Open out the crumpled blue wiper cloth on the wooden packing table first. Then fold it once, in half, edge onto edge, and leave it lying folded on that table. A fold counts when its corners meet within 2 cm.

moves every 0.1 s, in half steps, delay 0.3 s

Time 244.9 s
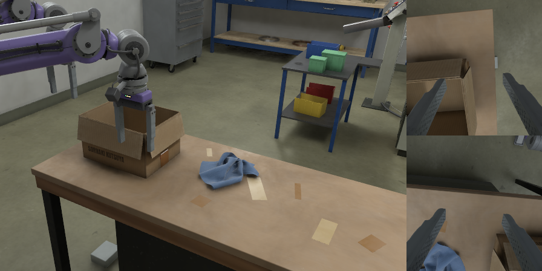C526 R459618465500600500412500548080e364562426 L390616544500600500412500548080e311579487

hold
R500496500 L500496500
R500486500e500486500 L500486500e500486500
R500474500e499472498 L500474500e499470498
R500462500e499462498 L500462500e497460499
R501454502e502460499 L501454502e503462501
R501448502e502460499 L501446502e506462504
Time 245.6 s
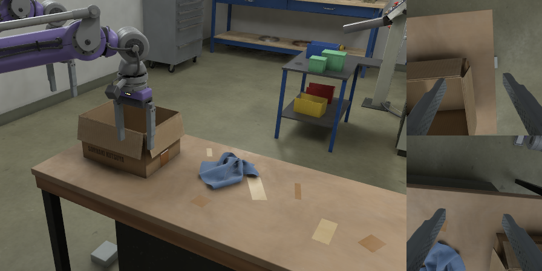C526 R459616465500600500412500548080e364561426 L390614544500600500412500548080e311578487

R501452502e500458500 L500452500e501458502
R500458500e500458500 L500458500e496452499
R500456500e498458501 L500456500e497452499
R500458500e498456501 L501458502e496450499
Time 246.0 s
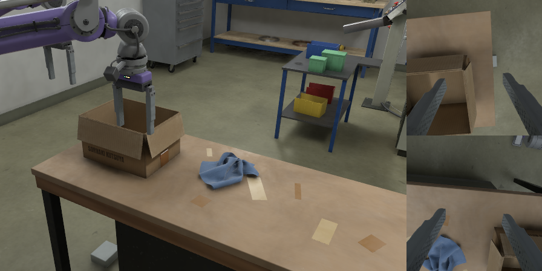C526 R459606466500600500412500548080e364553426 L390603545500600500412500548080e312570487

R501458502e498456501 L501456502e495446498
R501456502e498454501 L501456502e493442498
R501456502502500499500e496452501 L503456501502500499500e490438497
R500456500e496450501 L503456501e490436497
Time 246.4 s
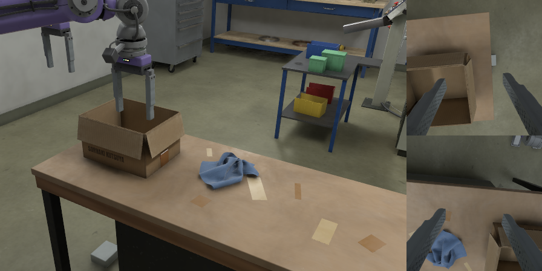C526 R459596466500600500412500548080e364543426 L390594545500600500412500548080e311559487

R500458500e497450503 L500456500e489436498
R501462502e497450503 L500462500e489434498
R501466502e497450503 L500468500e487432498
R499474498498500501500e495450504 L499476498498500501500e484430497
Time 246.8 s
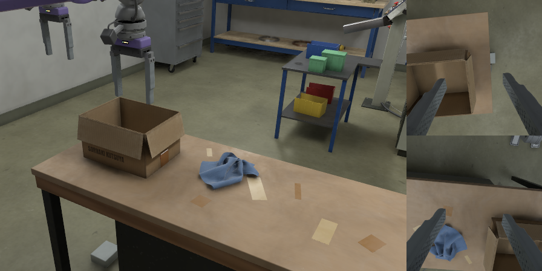C526 R459586466500600501412500548080e364533426 L391583545500600501412500548080e310546487

R499488496e497464503 L499488496e489450498
R499500496 L497500499
hold
hold
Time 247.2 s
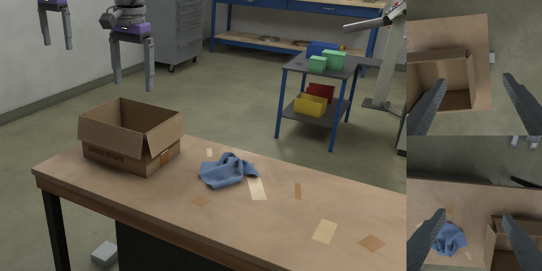C526 R459579466500600500412500548080e363522427 L390577545500600500412500548080e307532486

R499492498500500500500 L499492496
hold
R502500506500516500500
R501500502500556500500
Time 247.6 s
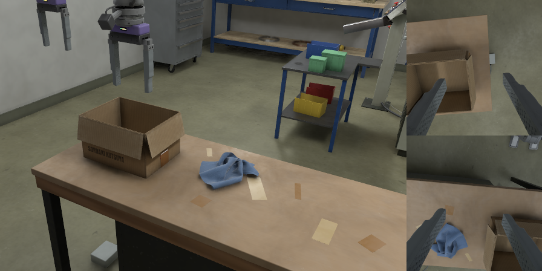C526 R459580465500600500412500548080e362520427 L390577544500600500412500548080e306529486

R499498498500590500500
R499498498500602500500
R501498502500604500500
R501500502500604500500
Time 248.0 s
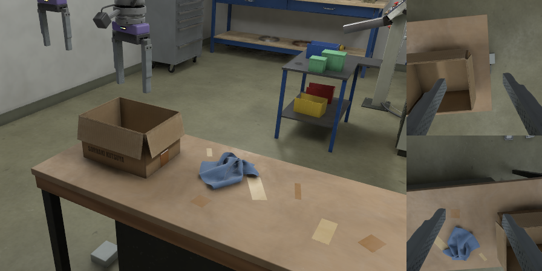C526 R459580465500600499436500577080e363520427 L390577544500600500412500548080e306529486

R502504506502592499500
R510516518502560499500
R520530533504534501493
R529540545506530500500
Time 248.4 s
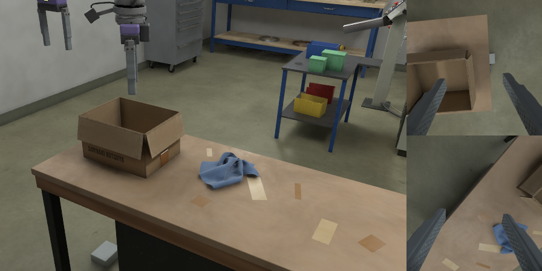C526 R459580466500600499498501600080e363520427 L390577545500600500412500548080e306529486

R533546552506534500492
R532550555506534500500
R532552555506534500495
R536556560508534499500
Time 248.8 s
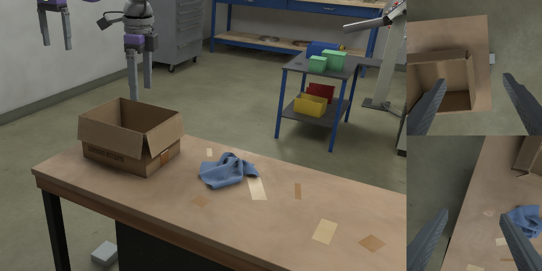C526 R464587473500600503528497596070e367521429 L390577544500600500412500548080e306529486

R540560565509534501496
R539562563507536502500
R536560561507536502496
R536558560507534502500
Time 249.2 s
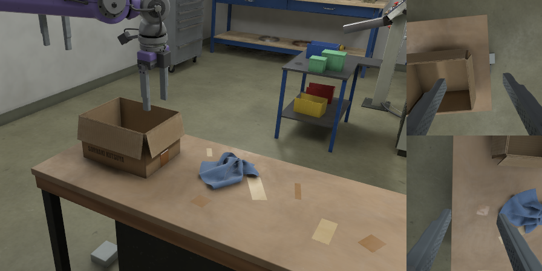C526 R472601488502600508555492583061e379525436 L390577544500600500412500548080e306529486

R535558558509534501496
R535558558510536503500
R535558558508536504496
R536560560508534504500
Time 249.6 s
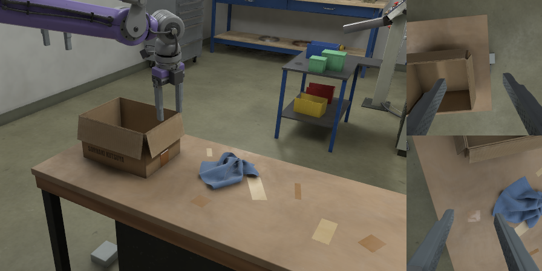C526 R480614501503599513575489565053e390532443 L390577544500600500412500548080e306529486

R536562560508534504496
R535562558508534504500
R536564560508534506496
R537568563508534506500
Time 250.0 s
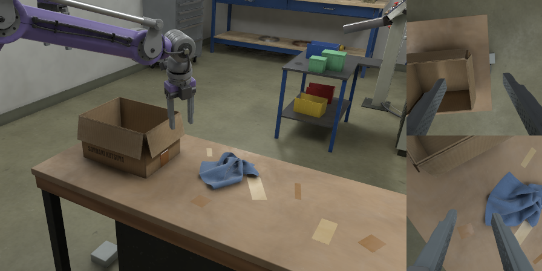C526 R487626512504598517588489545045e397539449 L390577544500600500412500548080e306529486

R539570563508532506496
R534564556508532506500
R531558553508534506495
R531558553510534505500
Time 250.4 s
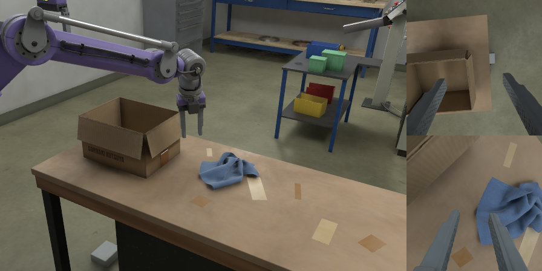C526 R495640526504598521597491520037e407551457 L390577544500600500412500548080e306529486

R530554549508530506500
R525544540506524506500
R516530526505516502500
R507514513503508501500
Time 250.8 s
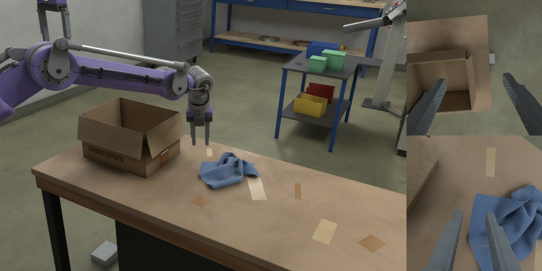C526 R502654537506596526600495495032e414567463 L390577544500600500412500548080e306529486

hold
hold
hold
R503518501499500498500
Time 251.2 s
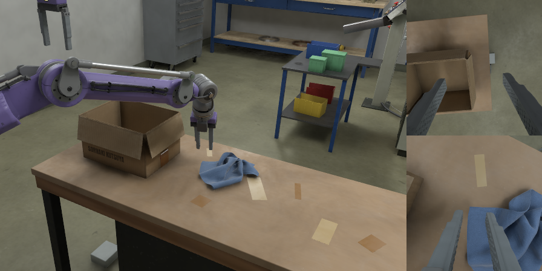C526 R505659542506596528599498485032e418578466 L390577544500600500412500548080e306529486

R502538506499502498500
R501550508
R502550506498502501500
R501544504
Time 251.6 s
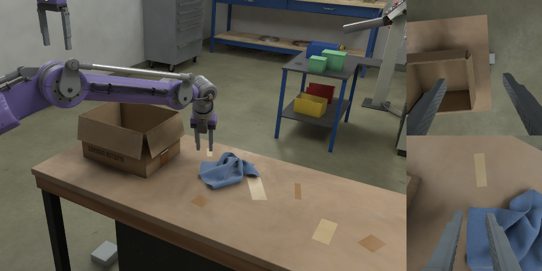C526 R505663543507596528599497484032e418580467 L390577544500600500412500548080e306529486

R501532502500500500483
R504518501499500498500
R510506499499500498468
R510500499
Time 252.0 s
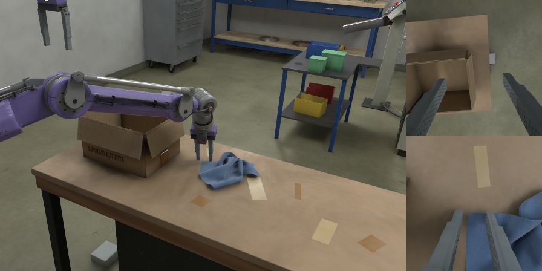C526 R505672544507596527599498483032e419586468 L390577544500600500412500548080e306529486

R512502498
R508502499
R504502501
hold
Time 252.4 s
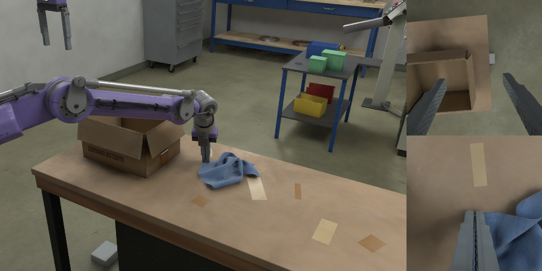C526 R507673543508596527599497483002e420589468 L390577544500600500412500548080e306529486

R500502500
hold
hold
R490496491498492501500
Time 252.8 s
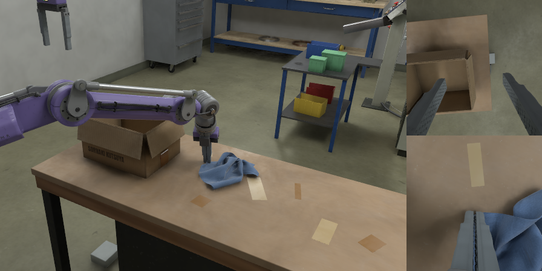C526 R508673543508596527599497483002e420591468 L390577544500600500412500548080e306529486

R481490481496484501500
R471486472494474500500
R462484465494466500500
R458488460494464502500
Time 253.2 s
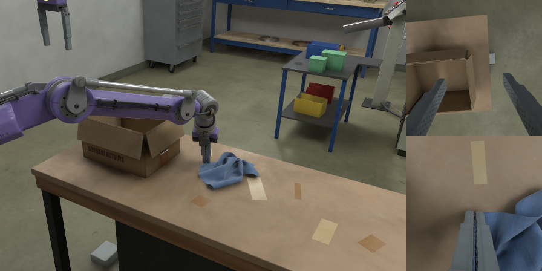C526 R506673542507596526599496488002e420589467 L390577544500600500412500548080e306529486

R460494457495464504500
R461498456496466508500
R461500456497466510500
R463500454500464511500
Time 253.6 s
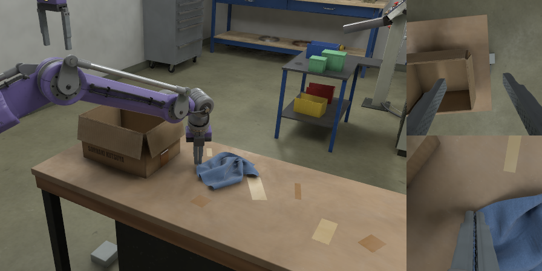C526 R498670534500597523599497512002e418577465 L390577544500600500412500548080e306529486

R462500452501464510500
R463500449501464508500
R463500447499464504500
R464502445498464501500
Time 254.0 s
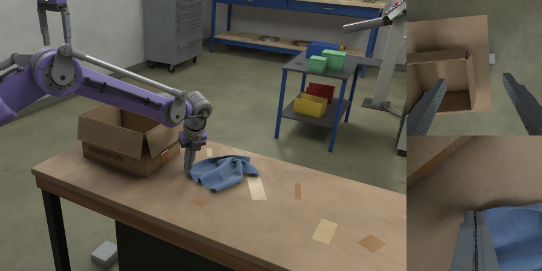C526 R490670524488597521593503538002e417570462 L390577544500600500412500548080e306529486

R466500444496464499500
R468500444495464498500
R470500445499464496500
R471500442502466495500
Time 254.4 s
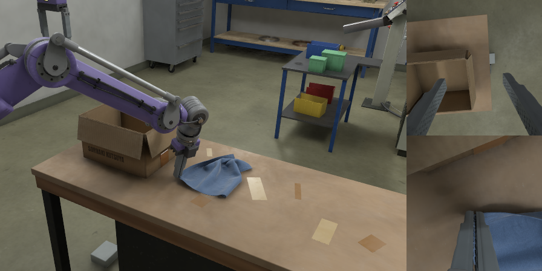C526 R482670512481597516579505561002e416564458 L390577544500600500412500548080e306529486

R475500441504466492500
R481502441504464492500
R486502441502464493500
R492500441502466493500
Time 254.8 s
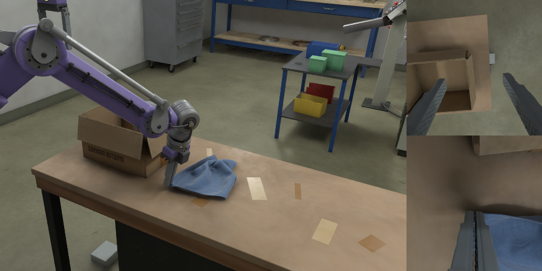C526 R475670500481598511560502580002e413556454 L390577544500600500412500548080e306529486

R496500440503466490500
R502502440501464491500
R509502442499464490500
R514500444499466490500
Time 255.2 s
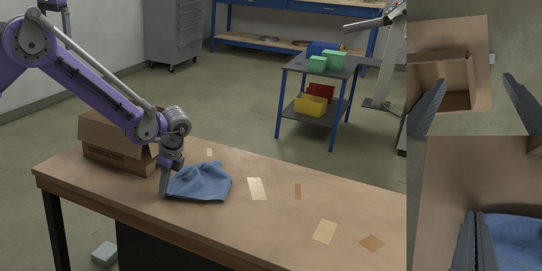C526 R473670487484598509537497593002e410550450 L390577544500600500412500548080e306529486

R519500445498466488500
R524502447498466488500
R525502451497468491500
R523500462498472494500
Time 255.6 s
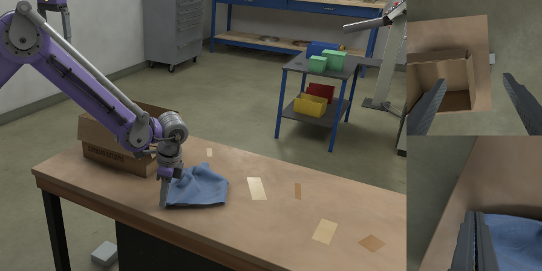C526 R475670474490599506511495599002e409547445 L390577544500600500412500548080e306529486

R519500474499480496500
R510500486499490496500
hold
R500500500
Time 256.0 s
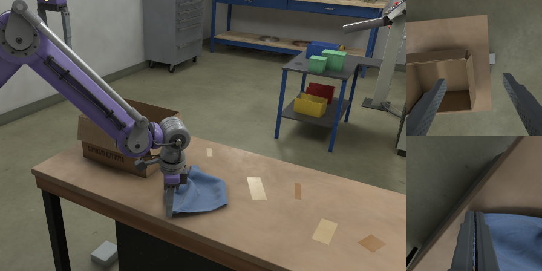C526 R481671464495600503487497599002e410546441 L390577544500600500412500548080e306529486

hold
R501500497500498500500 L504502499500498500500
R509500488500492500500 L517514488497492499500
R519498474502484499500 L532528476497484497493
R530498464502474499500 L549540464495474493500
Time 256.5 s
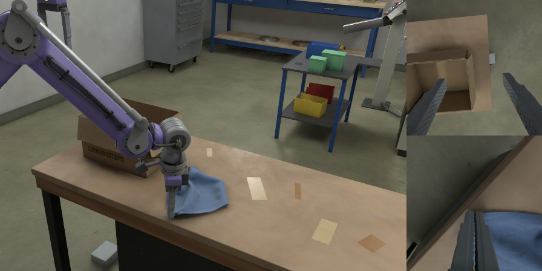C526 R481671464496600502486497599002e410546441 L390577544500600500412500548080e306529486

R538500457501466497500 L559548458495468491489
R544500457499464496500 L561552455493466492500
R548498462499464496500 L561552455494466494496
R551500470499464498500 L564556454494468494500
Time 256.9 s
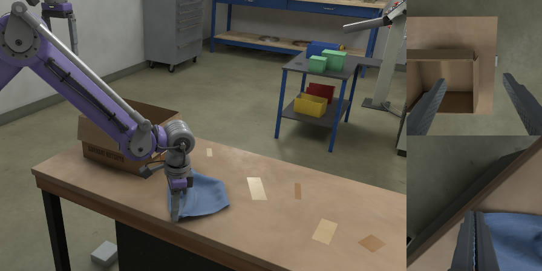C526 R485670459496600503474496597002e412547439 L397583540503600498407503537076e308529485

R555500476499466498500 L569560450493470492496
R559502486501466497500 L571560448491468493500
R559502492501464497500 L569560450491466493496
R561502500499464496500 L568562451491466493500
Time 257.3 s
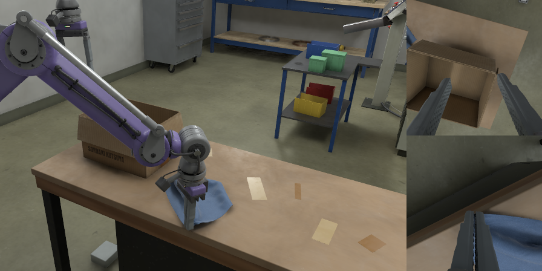C526 R495670451497600501449497586002e416551436 L410595530509599495401509513065e313532485

R562502508499464496500 L568562451489466493496
R563502516499464498500 L568562451488466496500
R563502522499466498500 L567562449488466496495
R563504529501466496500 L569564450489466493500
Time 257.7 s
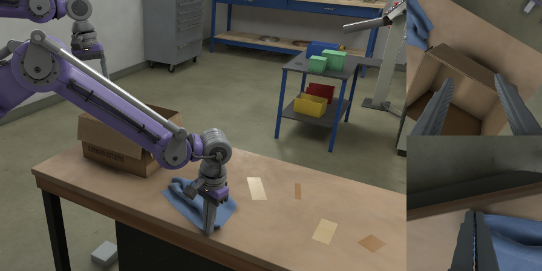C526 R508670449498600501428498569002e422559435 L426608519516598492402515487057e320536484

R560504532501466496500 L568564451487466494496
R549504530499472498500 L568564451486466496500
R535504522499480498500 L568566451486468496496
R519502512 L568566451488470496500
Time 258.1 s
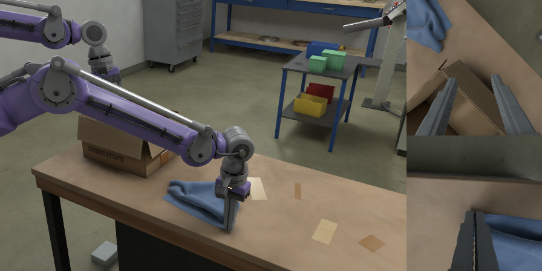C526 R522671453499600500412499548002e429571436 L441622508522597489409516461048e330543483

L565566450488472496496
L562562453488472496500
L561560455486470496496
L561560457484468497500
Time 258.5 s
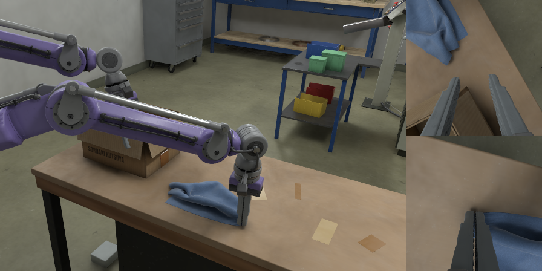C526 R530672458500600500406500534002e432582438 L456637497528595485422513438040e340554482

L559560458484470497500
L549550464488476496500
L535536473490482497500
L518520485
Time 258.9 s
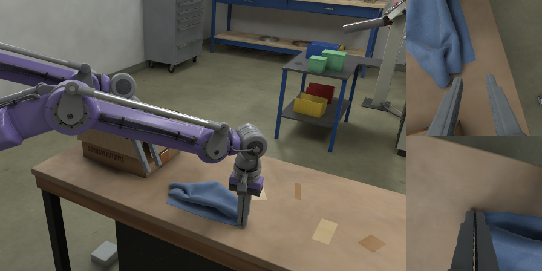C526 R530672458500600500406500534002e432582438 L469650487534593482439507421032e349567479

L506506498499498498497
L501500502500500500497
L500498500500500500500
hold
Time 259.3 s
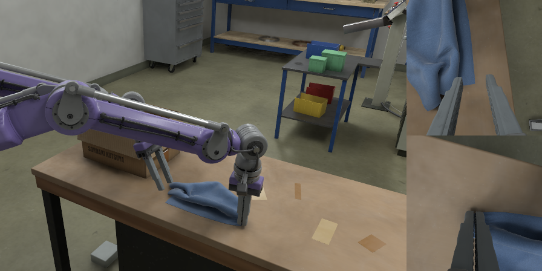C526 R530672458500600500406500534002e432582438 L477659481538591480450502413032e354578477

L500500500
hold
hold
L506522500499498498500
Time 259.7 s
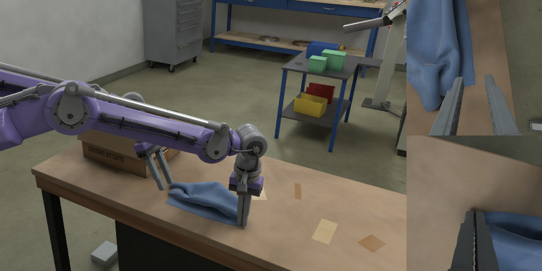C526 R530672458500600500406500534002e432582438 L477658481538590481450502413029e354578477

L515542499499498496500
L515550499499498496500
L511550502499498496500
L509542507
L508532510500500500487
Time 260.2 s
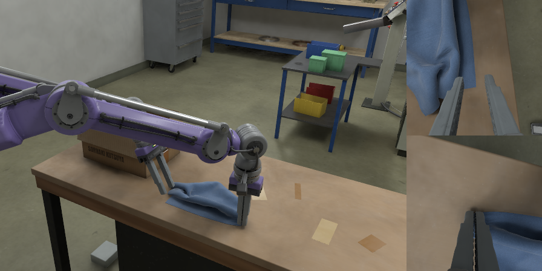C526 R530672458500600500406500534002e432582438 L479663481539590481451503413029e355581477

L508518510
L508506510500500500471
L506502511
L503502509
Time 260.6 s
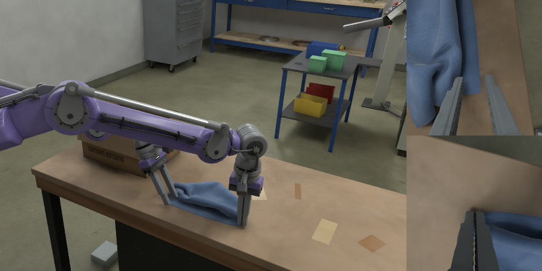C526 R530672458500600500406500534002e432582438 L481673483541589480452503413029e357591478

L504502505
hold
hold
L501502502
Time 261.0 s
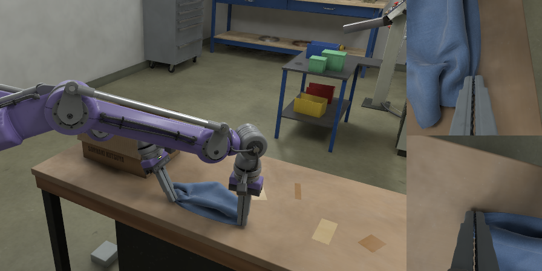C526 R530671458500600500406500534002e432582438 L482673485541589480452503413002e358593478

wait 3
R503476508500498500500 L499478504502496499500
R505448515 L501450508506494498500
R506424523501496497500 L500422511510492499500
R507408527502496495500 L501406515512490498500
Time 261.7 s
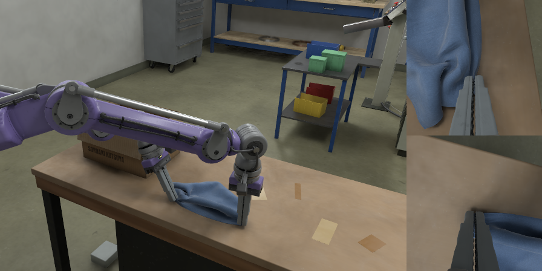C526 R530671458500600500406500534002e432582438 L482673485541589480452503413002e358594478

R509402533503496490500 L502400518511488496500
R511402537504494486500 L503402522511488494500
R511404543503494484500 L505406528511488494500
R513406549505494483500 L507410532508488493500
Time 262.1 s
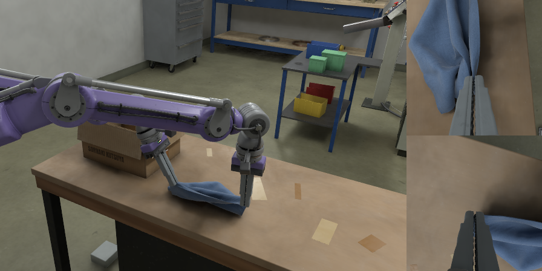C526 R531656463502600501405501532002e430577439 L483657488543590488457509410002e355582477

R515410554508494480500 L508414535507488489500
R517414560508494476500 L508418542508486487500
R517418568510494473500 L508422548507486485500
R519422574511494471500 L510426554507486483500
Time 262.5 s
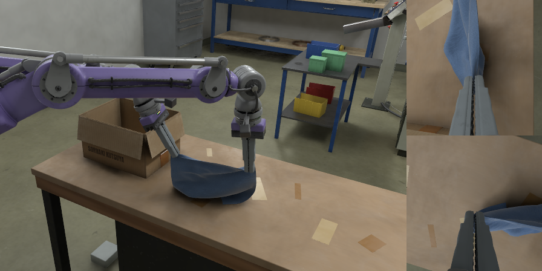C526 R534635472513599504405511528002e426568441 L484637493547588499466517408002e352572476

R521432584513494470500 L515434562507486483500
R523440589513492470500 L517444568507486483500
R523454596515492469500 L518458574507488478500
R524466600517494471500 L519468578508490474500
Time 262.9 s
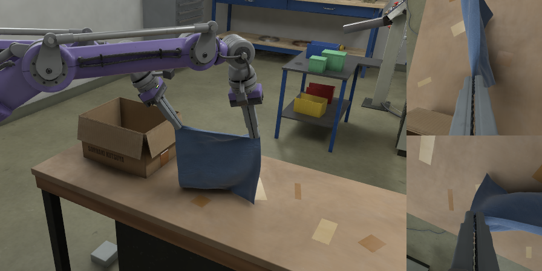C526 R537617486531594512407527525002e420560444 L485619503556583508477525406002e348565478

R523476602519494470500 L518476581508490474500
R525482601519494470500 L518482581507490476500
R521488584515494476500 L517488566506492481500
R514492559510496481500 L513492549505494485500
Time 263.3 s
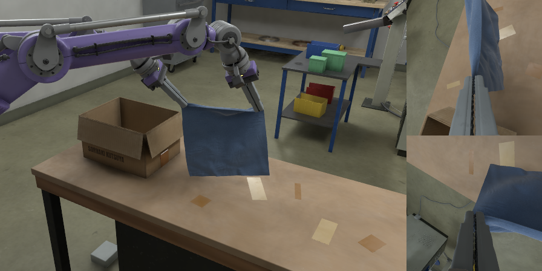C526 R542606507549584524414544525002e417558450 L489609519567572518490532406002e347564482

R506496530 L507496525504496492500
hold
hold
hold
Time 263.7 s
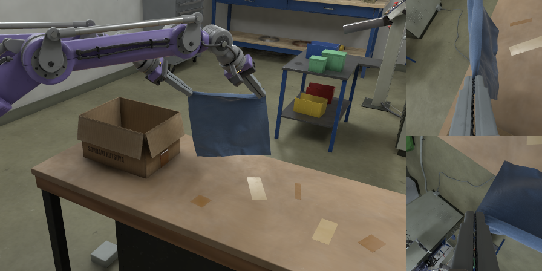C526 R546603525562570535422556527002e416561454 L493606534575561525501537407002e346566486

hold
hold
hold
R501500497
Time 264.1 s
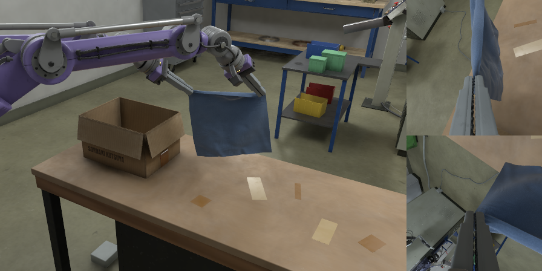C526 R546603526563569535422557527002e416561455 L493606535576560526502537407002e346566486

hold
hold
hold
hold
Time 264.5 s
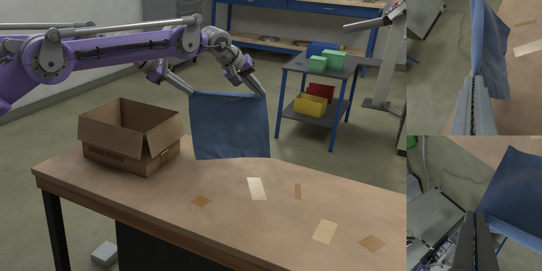C526 R546603526563570535422557527002e416561455 L493606535575560526502537407002e346566486

hold
hold
hold
hold
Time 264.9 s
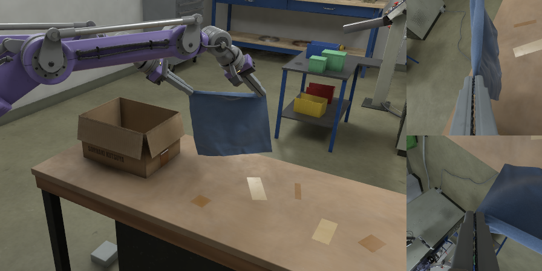C526 R546603526563570535422557527002e416561455 L493606535575560526502537407002e347566486

hold
hold
R498516484496500506500 L497514484498500505500
R496534463489500512500 L494532466493500511500
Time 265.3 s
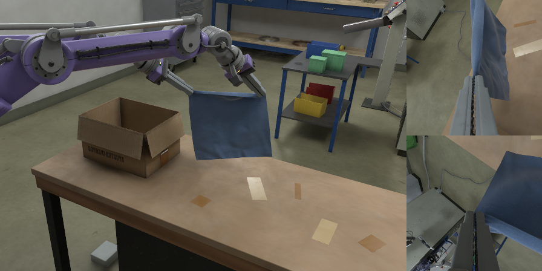C526 R546603526563570535422557527002e416561455 L493606535575560526502537407002e346566486

R493554445486502520500 L492550448491502516500
R490566434483502523500 L490562436488502519500
R488574428483500523500 L488570430488502521500
R489576426483500525500 L488572430488502521500
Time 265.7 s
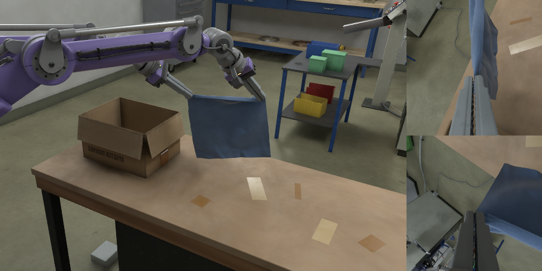C526 R546607522560573532420554525002e417561454 L492610531573564524500535406002e347566485

R489578427485502524500 L488574430490502519500
R490578429486502522500 L490574434490502519500
R489578432486500522500 L490572434491502518500
R489576432488500521500 L490572436491500516500
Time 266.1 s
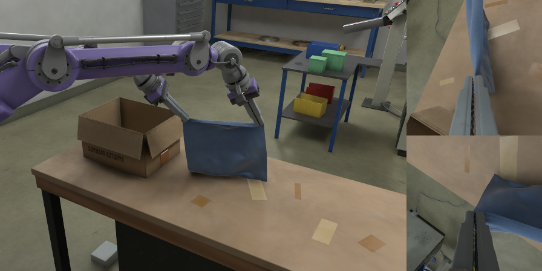C526 R543624505544587521411541519002e421566450 L490626515562577516494526404002e350569480

R490572434490500519500 L491570438492500513500
R491568438491500516500 L490564440494502513500
R490564440493500515500 L490560442493502511500
R490562442492500513500 L491560444494502508500
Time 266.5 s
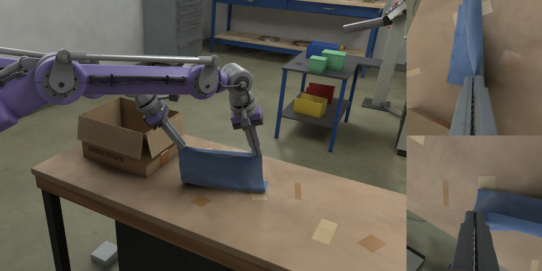C526 R541639492532594513406530517002e424570447 L488640502554584511491519402002e353573477

R490562442494500513500 L490560446496500508500
R491562444494500513500 L491558444496500508500
R492558441494500513500 L491554444494500508500
R490552440494500513500 L490548442494502508500
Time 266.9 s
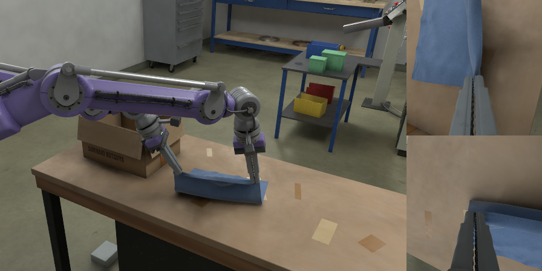C526 R539653478521597507403520516002e428575444 L486654489547588507488514402002e355578473

R489540438496500512500 L490538442494502508500
R490528440497500510500 L490528442496500508500
R494522451497500510500 L491522450496500508500
R494520466 L494518466
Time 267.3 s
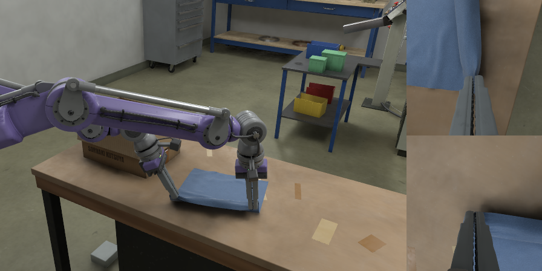C526 R537666466512599503402512515002e431581440 L484666477542591504487510401002e357583469

R496514482499500504500 L498512482497502503500
hold
L500500500500500500500
hold
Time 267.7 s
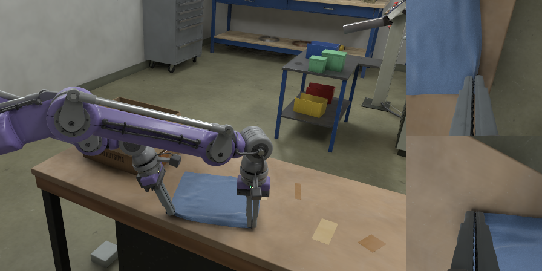C526 R536672455506600501401506515002e433585436 L482671466538593501486507401002e358587464

hold
R502500499
hold
R500498500500500500524 L501498502500500500524
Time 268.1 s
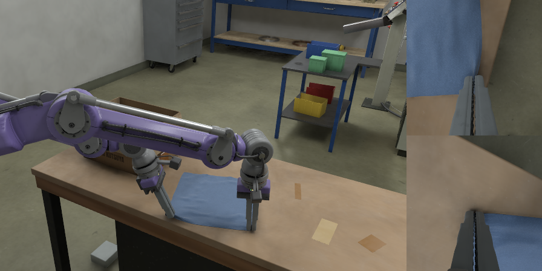C526 R536672454505600501401505515002e434585435 L482672466537593501486507401002e358588464

hold
R500496500 L500496500
R500494500 L500494500
R500486500 L500490500
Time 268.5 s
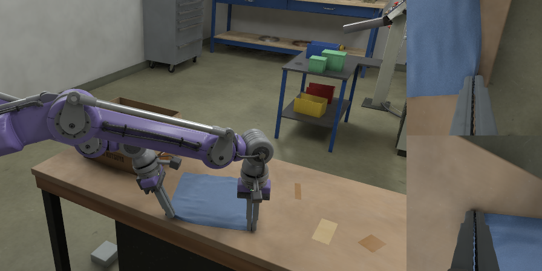C526 R536672454505600501401505515002e434585435 L482672466537593501486507401007e358588464

R500474500 L499484504
R500466500 L500480506
R500466500 L500480506499500498500
R500476500497482499500 L498480507
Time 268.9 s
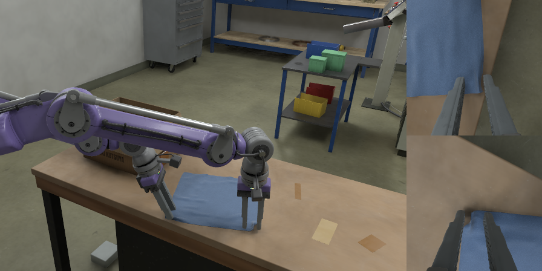C526 R536671454505600501401505515026e433584435 L482670466537593501486507401026e358587464

R500490500497450499500 L499478509
R500498500496426499500 L499478515497502499500
R500500500496420499500 L500480523497502497500
R501500502496420499500 L498480530496502495500
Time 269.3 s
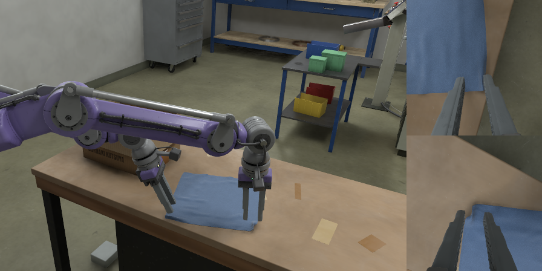C526 R536664454505600501401505510026e432581435 L482666467538592501486507401026e357583465

R500500500497418499500 L499478532496502495500
R500496506497432497500 L499478532496502495500
R502488516495460493500 L499482532498502494500
R505478532494474489500 L499486534498502494500
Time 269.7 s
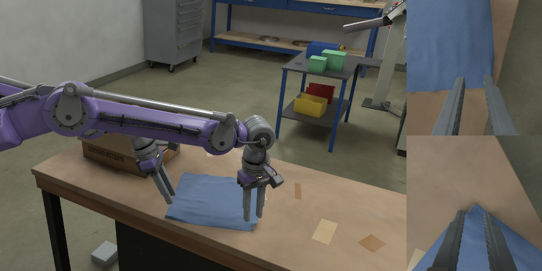C526 R536664454505600501415505447026e433581435 L481661473540591498485505401026e356578469

R507472544493474487500 L500488536496502495500
R508472552493470486500 L498490537496502495500
R508474554490468484500 L498492537496502495500
R508480552490470484500 L499492532496502495500
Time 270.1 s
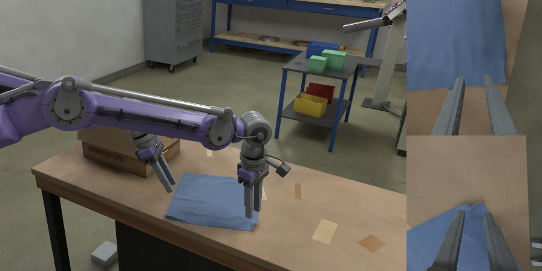C526 R536661458509600500434506425026e431578437 L481657479544590496483503401026e354575472

R510488552491470486500 L499496528498502494500
R510494552489470487500 L499498522498502494500
R508498552487470486500 L499500522
R506500547489474487500 L498500520499502498500
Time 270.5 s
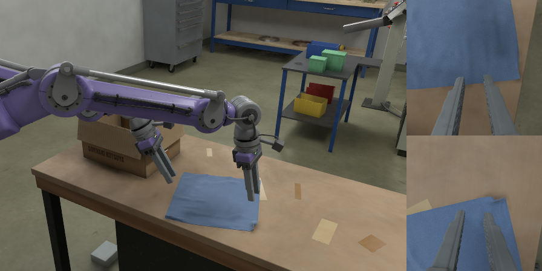C526 R538655471522598497457506410026e427573444 L481655488547588492482501402026e353573477

R504502535492480490500 L500500517499502496500
R505502520494488494500 L500500513
L500500506
hold
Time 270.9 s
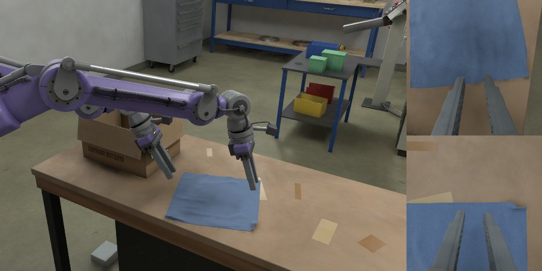C526 R540655480531595494475502403026e425573448 L481655492549587491481501402026e352573479

hold
hold
R504524501500498500500 L511524500497500499500
R511548502 L519548500497498499500
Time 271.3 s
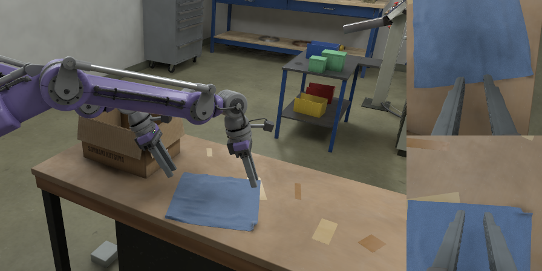C526 R540655483534594493480500402026e425573450 L481655493550586490480500402026e352573480

R518566502499498498500 L525564500499498498500
R516568503501498497500 L527568499499498498500
R509556501 L517558500499498498500
R504540501500500500487 L506540500499498498487
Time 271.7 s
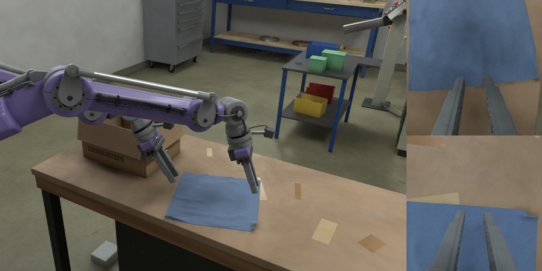C526 R542662483534594493481500402026e426577450 L483662493551585490481499402026e354578480

R502522499 L502522499
R500508500500500500474 L502508499500500500474
hold
L500504500
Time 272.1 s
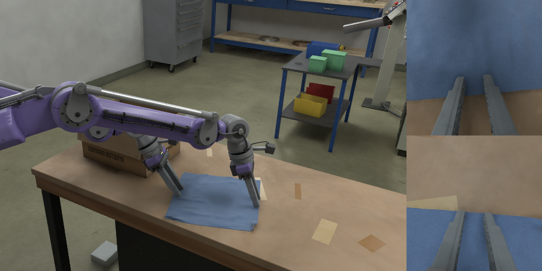C526 R544673483535593494482500402024e429586451 L487673493552585490482499402019e357590480

hold
L502504499
L502504499501500502500
L500504500
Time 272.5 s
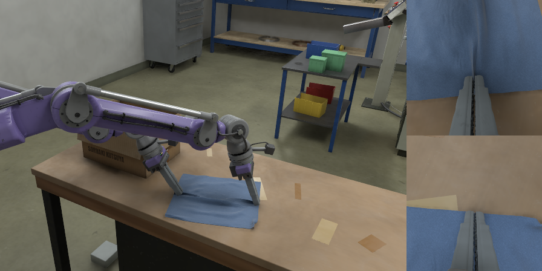C526 R543673483535593494482500402002e429587451 L486673493553584490482499402002e357590480

hold
hold
hold
R497486480501500504500 L497486484501502504500
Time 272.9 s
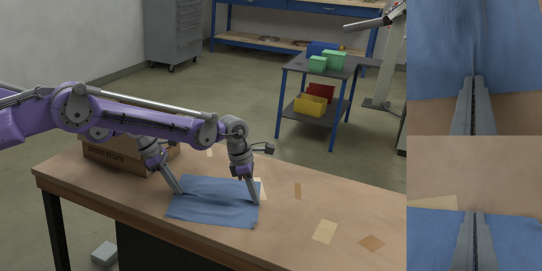C526 R543673483535593494482500402002e429587451 L486673493552585490482500402002e357590480

R494466458501502510500 L494464464502504506500
R489442438503504514500 L489442445503504508500
R486430429503504516500 L488430434501504510500
R486426422504504518500 L487426433501504510500
R487428420504506518500 L486426431501506510500
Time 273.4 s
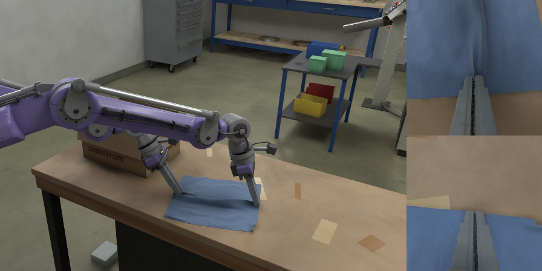C526 R543670479532595494481500402002e429583448 L486669490550586490481500402002e356587478

R487428420504506518500 L487426433501506510500
R485426421504506518500 L488426434501506510500
R485426421502506512500 L488424436502508506500
R487428426500508506500 L490426442501508502500
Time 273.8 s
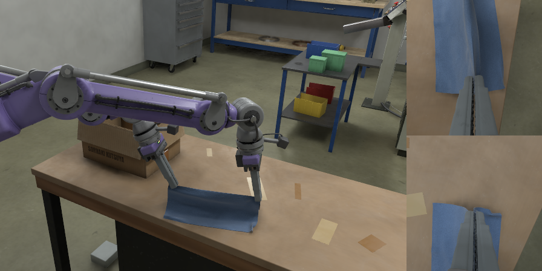C526 R540652461518598496477501403002e429572438 L483651473543590490477500403002e354575470

R492442448501510504500 L496440463499508498500
R500464477500508500500 L505464490498508494500
R514508521498504494500 L516510533497506491500
R521550560496502489500 L522550564496502489500
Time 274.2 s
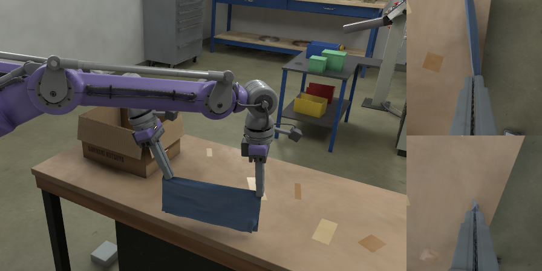C526 R537638446510599497473500404002e428567432 L481637462539592489473500404002e353570466

R525570576493502486500 L526570576494500489500
R526572574494500483500 L526572574498500488500
R523570566496500482500 L521572567506498487500
R520570563493500481500 L520568563517494488500
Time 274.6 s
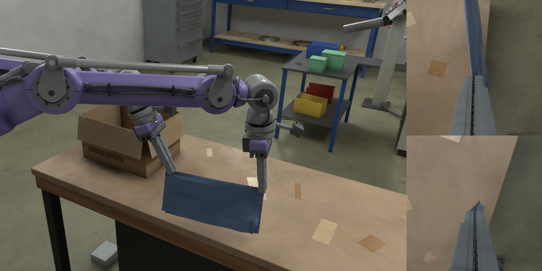C526 R539638448514599496469500405002e428569434 L483638466544589486469500405002e353570469

R520568563493500481500 L521568560523492488500
R519568561493500481500 L521568560525492487500
R519564559495500479500 L519562559525494487500
R518556557495500479500 L517554555521494488500
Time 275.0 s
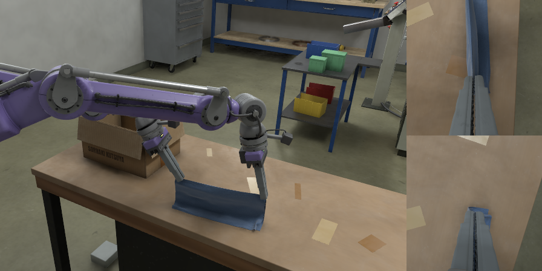C526 R544656465528595491469500405002e429578444 L489655483553585492472509405002e356581474

R515540550493500481500 L515540548513496489500
R513526538495500485500 L513528538507498491500
R507512521497500491500 L508514523504498494500
R502504506
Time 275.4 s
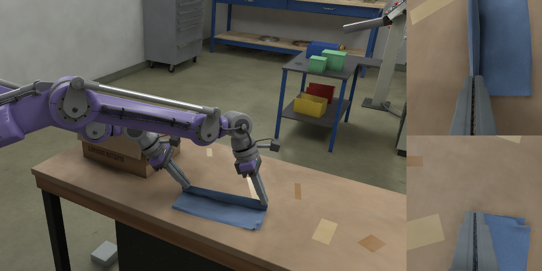C526 R548668477541590487469500405002e429584449 L493667494560580507477526406002e357587475

hold
hold
R500500500500500500524 L500498500500500500524
R500498500 L500494500
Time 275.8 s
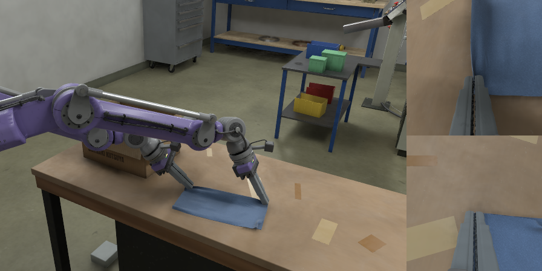C526 R550671482548587484469500405002e429588453 L494670500563577511480530407002e358592477

R500496500 L500492500
R500492500 L499488498
R499476496 L499474496
R497460491501502502512 L497458491501500502512
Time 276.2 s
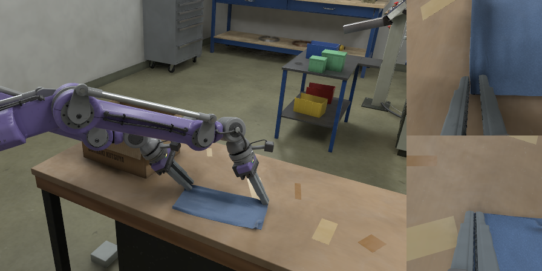C526 R550671482548587485469500405008e428588453 L494670500563577511480530407020e358591477

R488452466503500509500 L489450468498500507500
R481452441507500519512 L480452441495502515512
R477458423508500523500 L475458424493502517500
R474466420509500525512 L474464420496500518512
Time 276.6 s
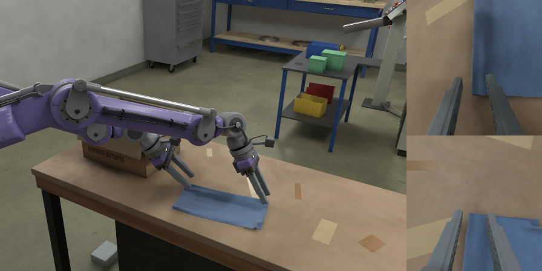C526 R550666481547587484469500405038e428584452 L494664499563577511480530407038e357587476

R472468419509500525500 L473468418496500518500
R472468419509500525512 L473470418494502519512
R473468418508500523500 L473470418494502519500
R475470422506500523506 L475470422493500517506
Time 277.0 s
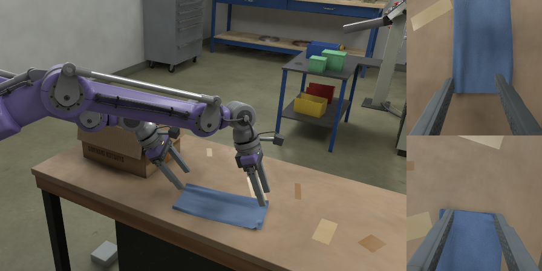C526 R545657466533594489469500405062e428574444 L489655484553584508476524406062e355578471

R481478439505500520500 L479476440495500515500
R487486458505500513500 L485484458497500510500
R493492479 L493492479
hold
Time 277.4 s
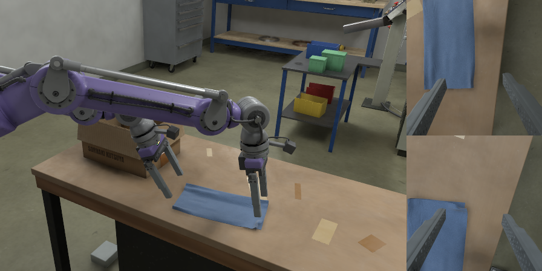C526 R538649447514599495469500405080e429570433 L483647465540591503472515405080e355575463

R500500500 L500500500
hold
hold
R500500500
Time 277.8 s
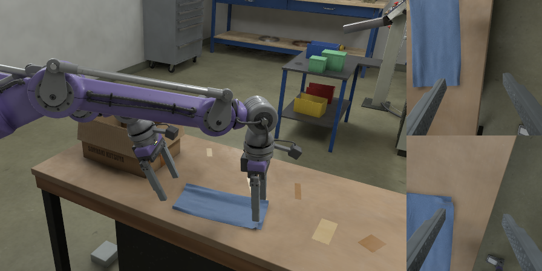C526 R537648443510599497469500405080e429569431 L481646461538593502472514405080e355574462

hold
R499500503
hold
hold
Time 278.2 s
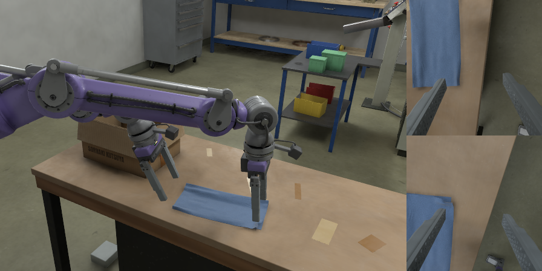C526 R537648443510599497469500405080e429569431 L481646461538593502472514405080e355574462

hold
hold
hold
hold
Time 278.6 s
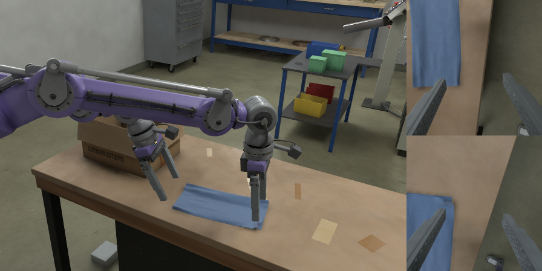C526 R537648443510599497469500405080e429569431 L481646461538593502472514405080e355574462

hold
hold
hold
hold
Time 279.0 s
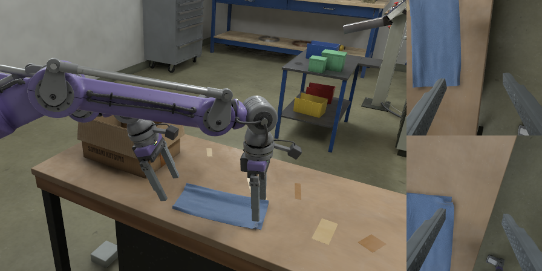C526 R537648443510599497469500405080e429569431 L481646461538593502472514405080e355574462

done
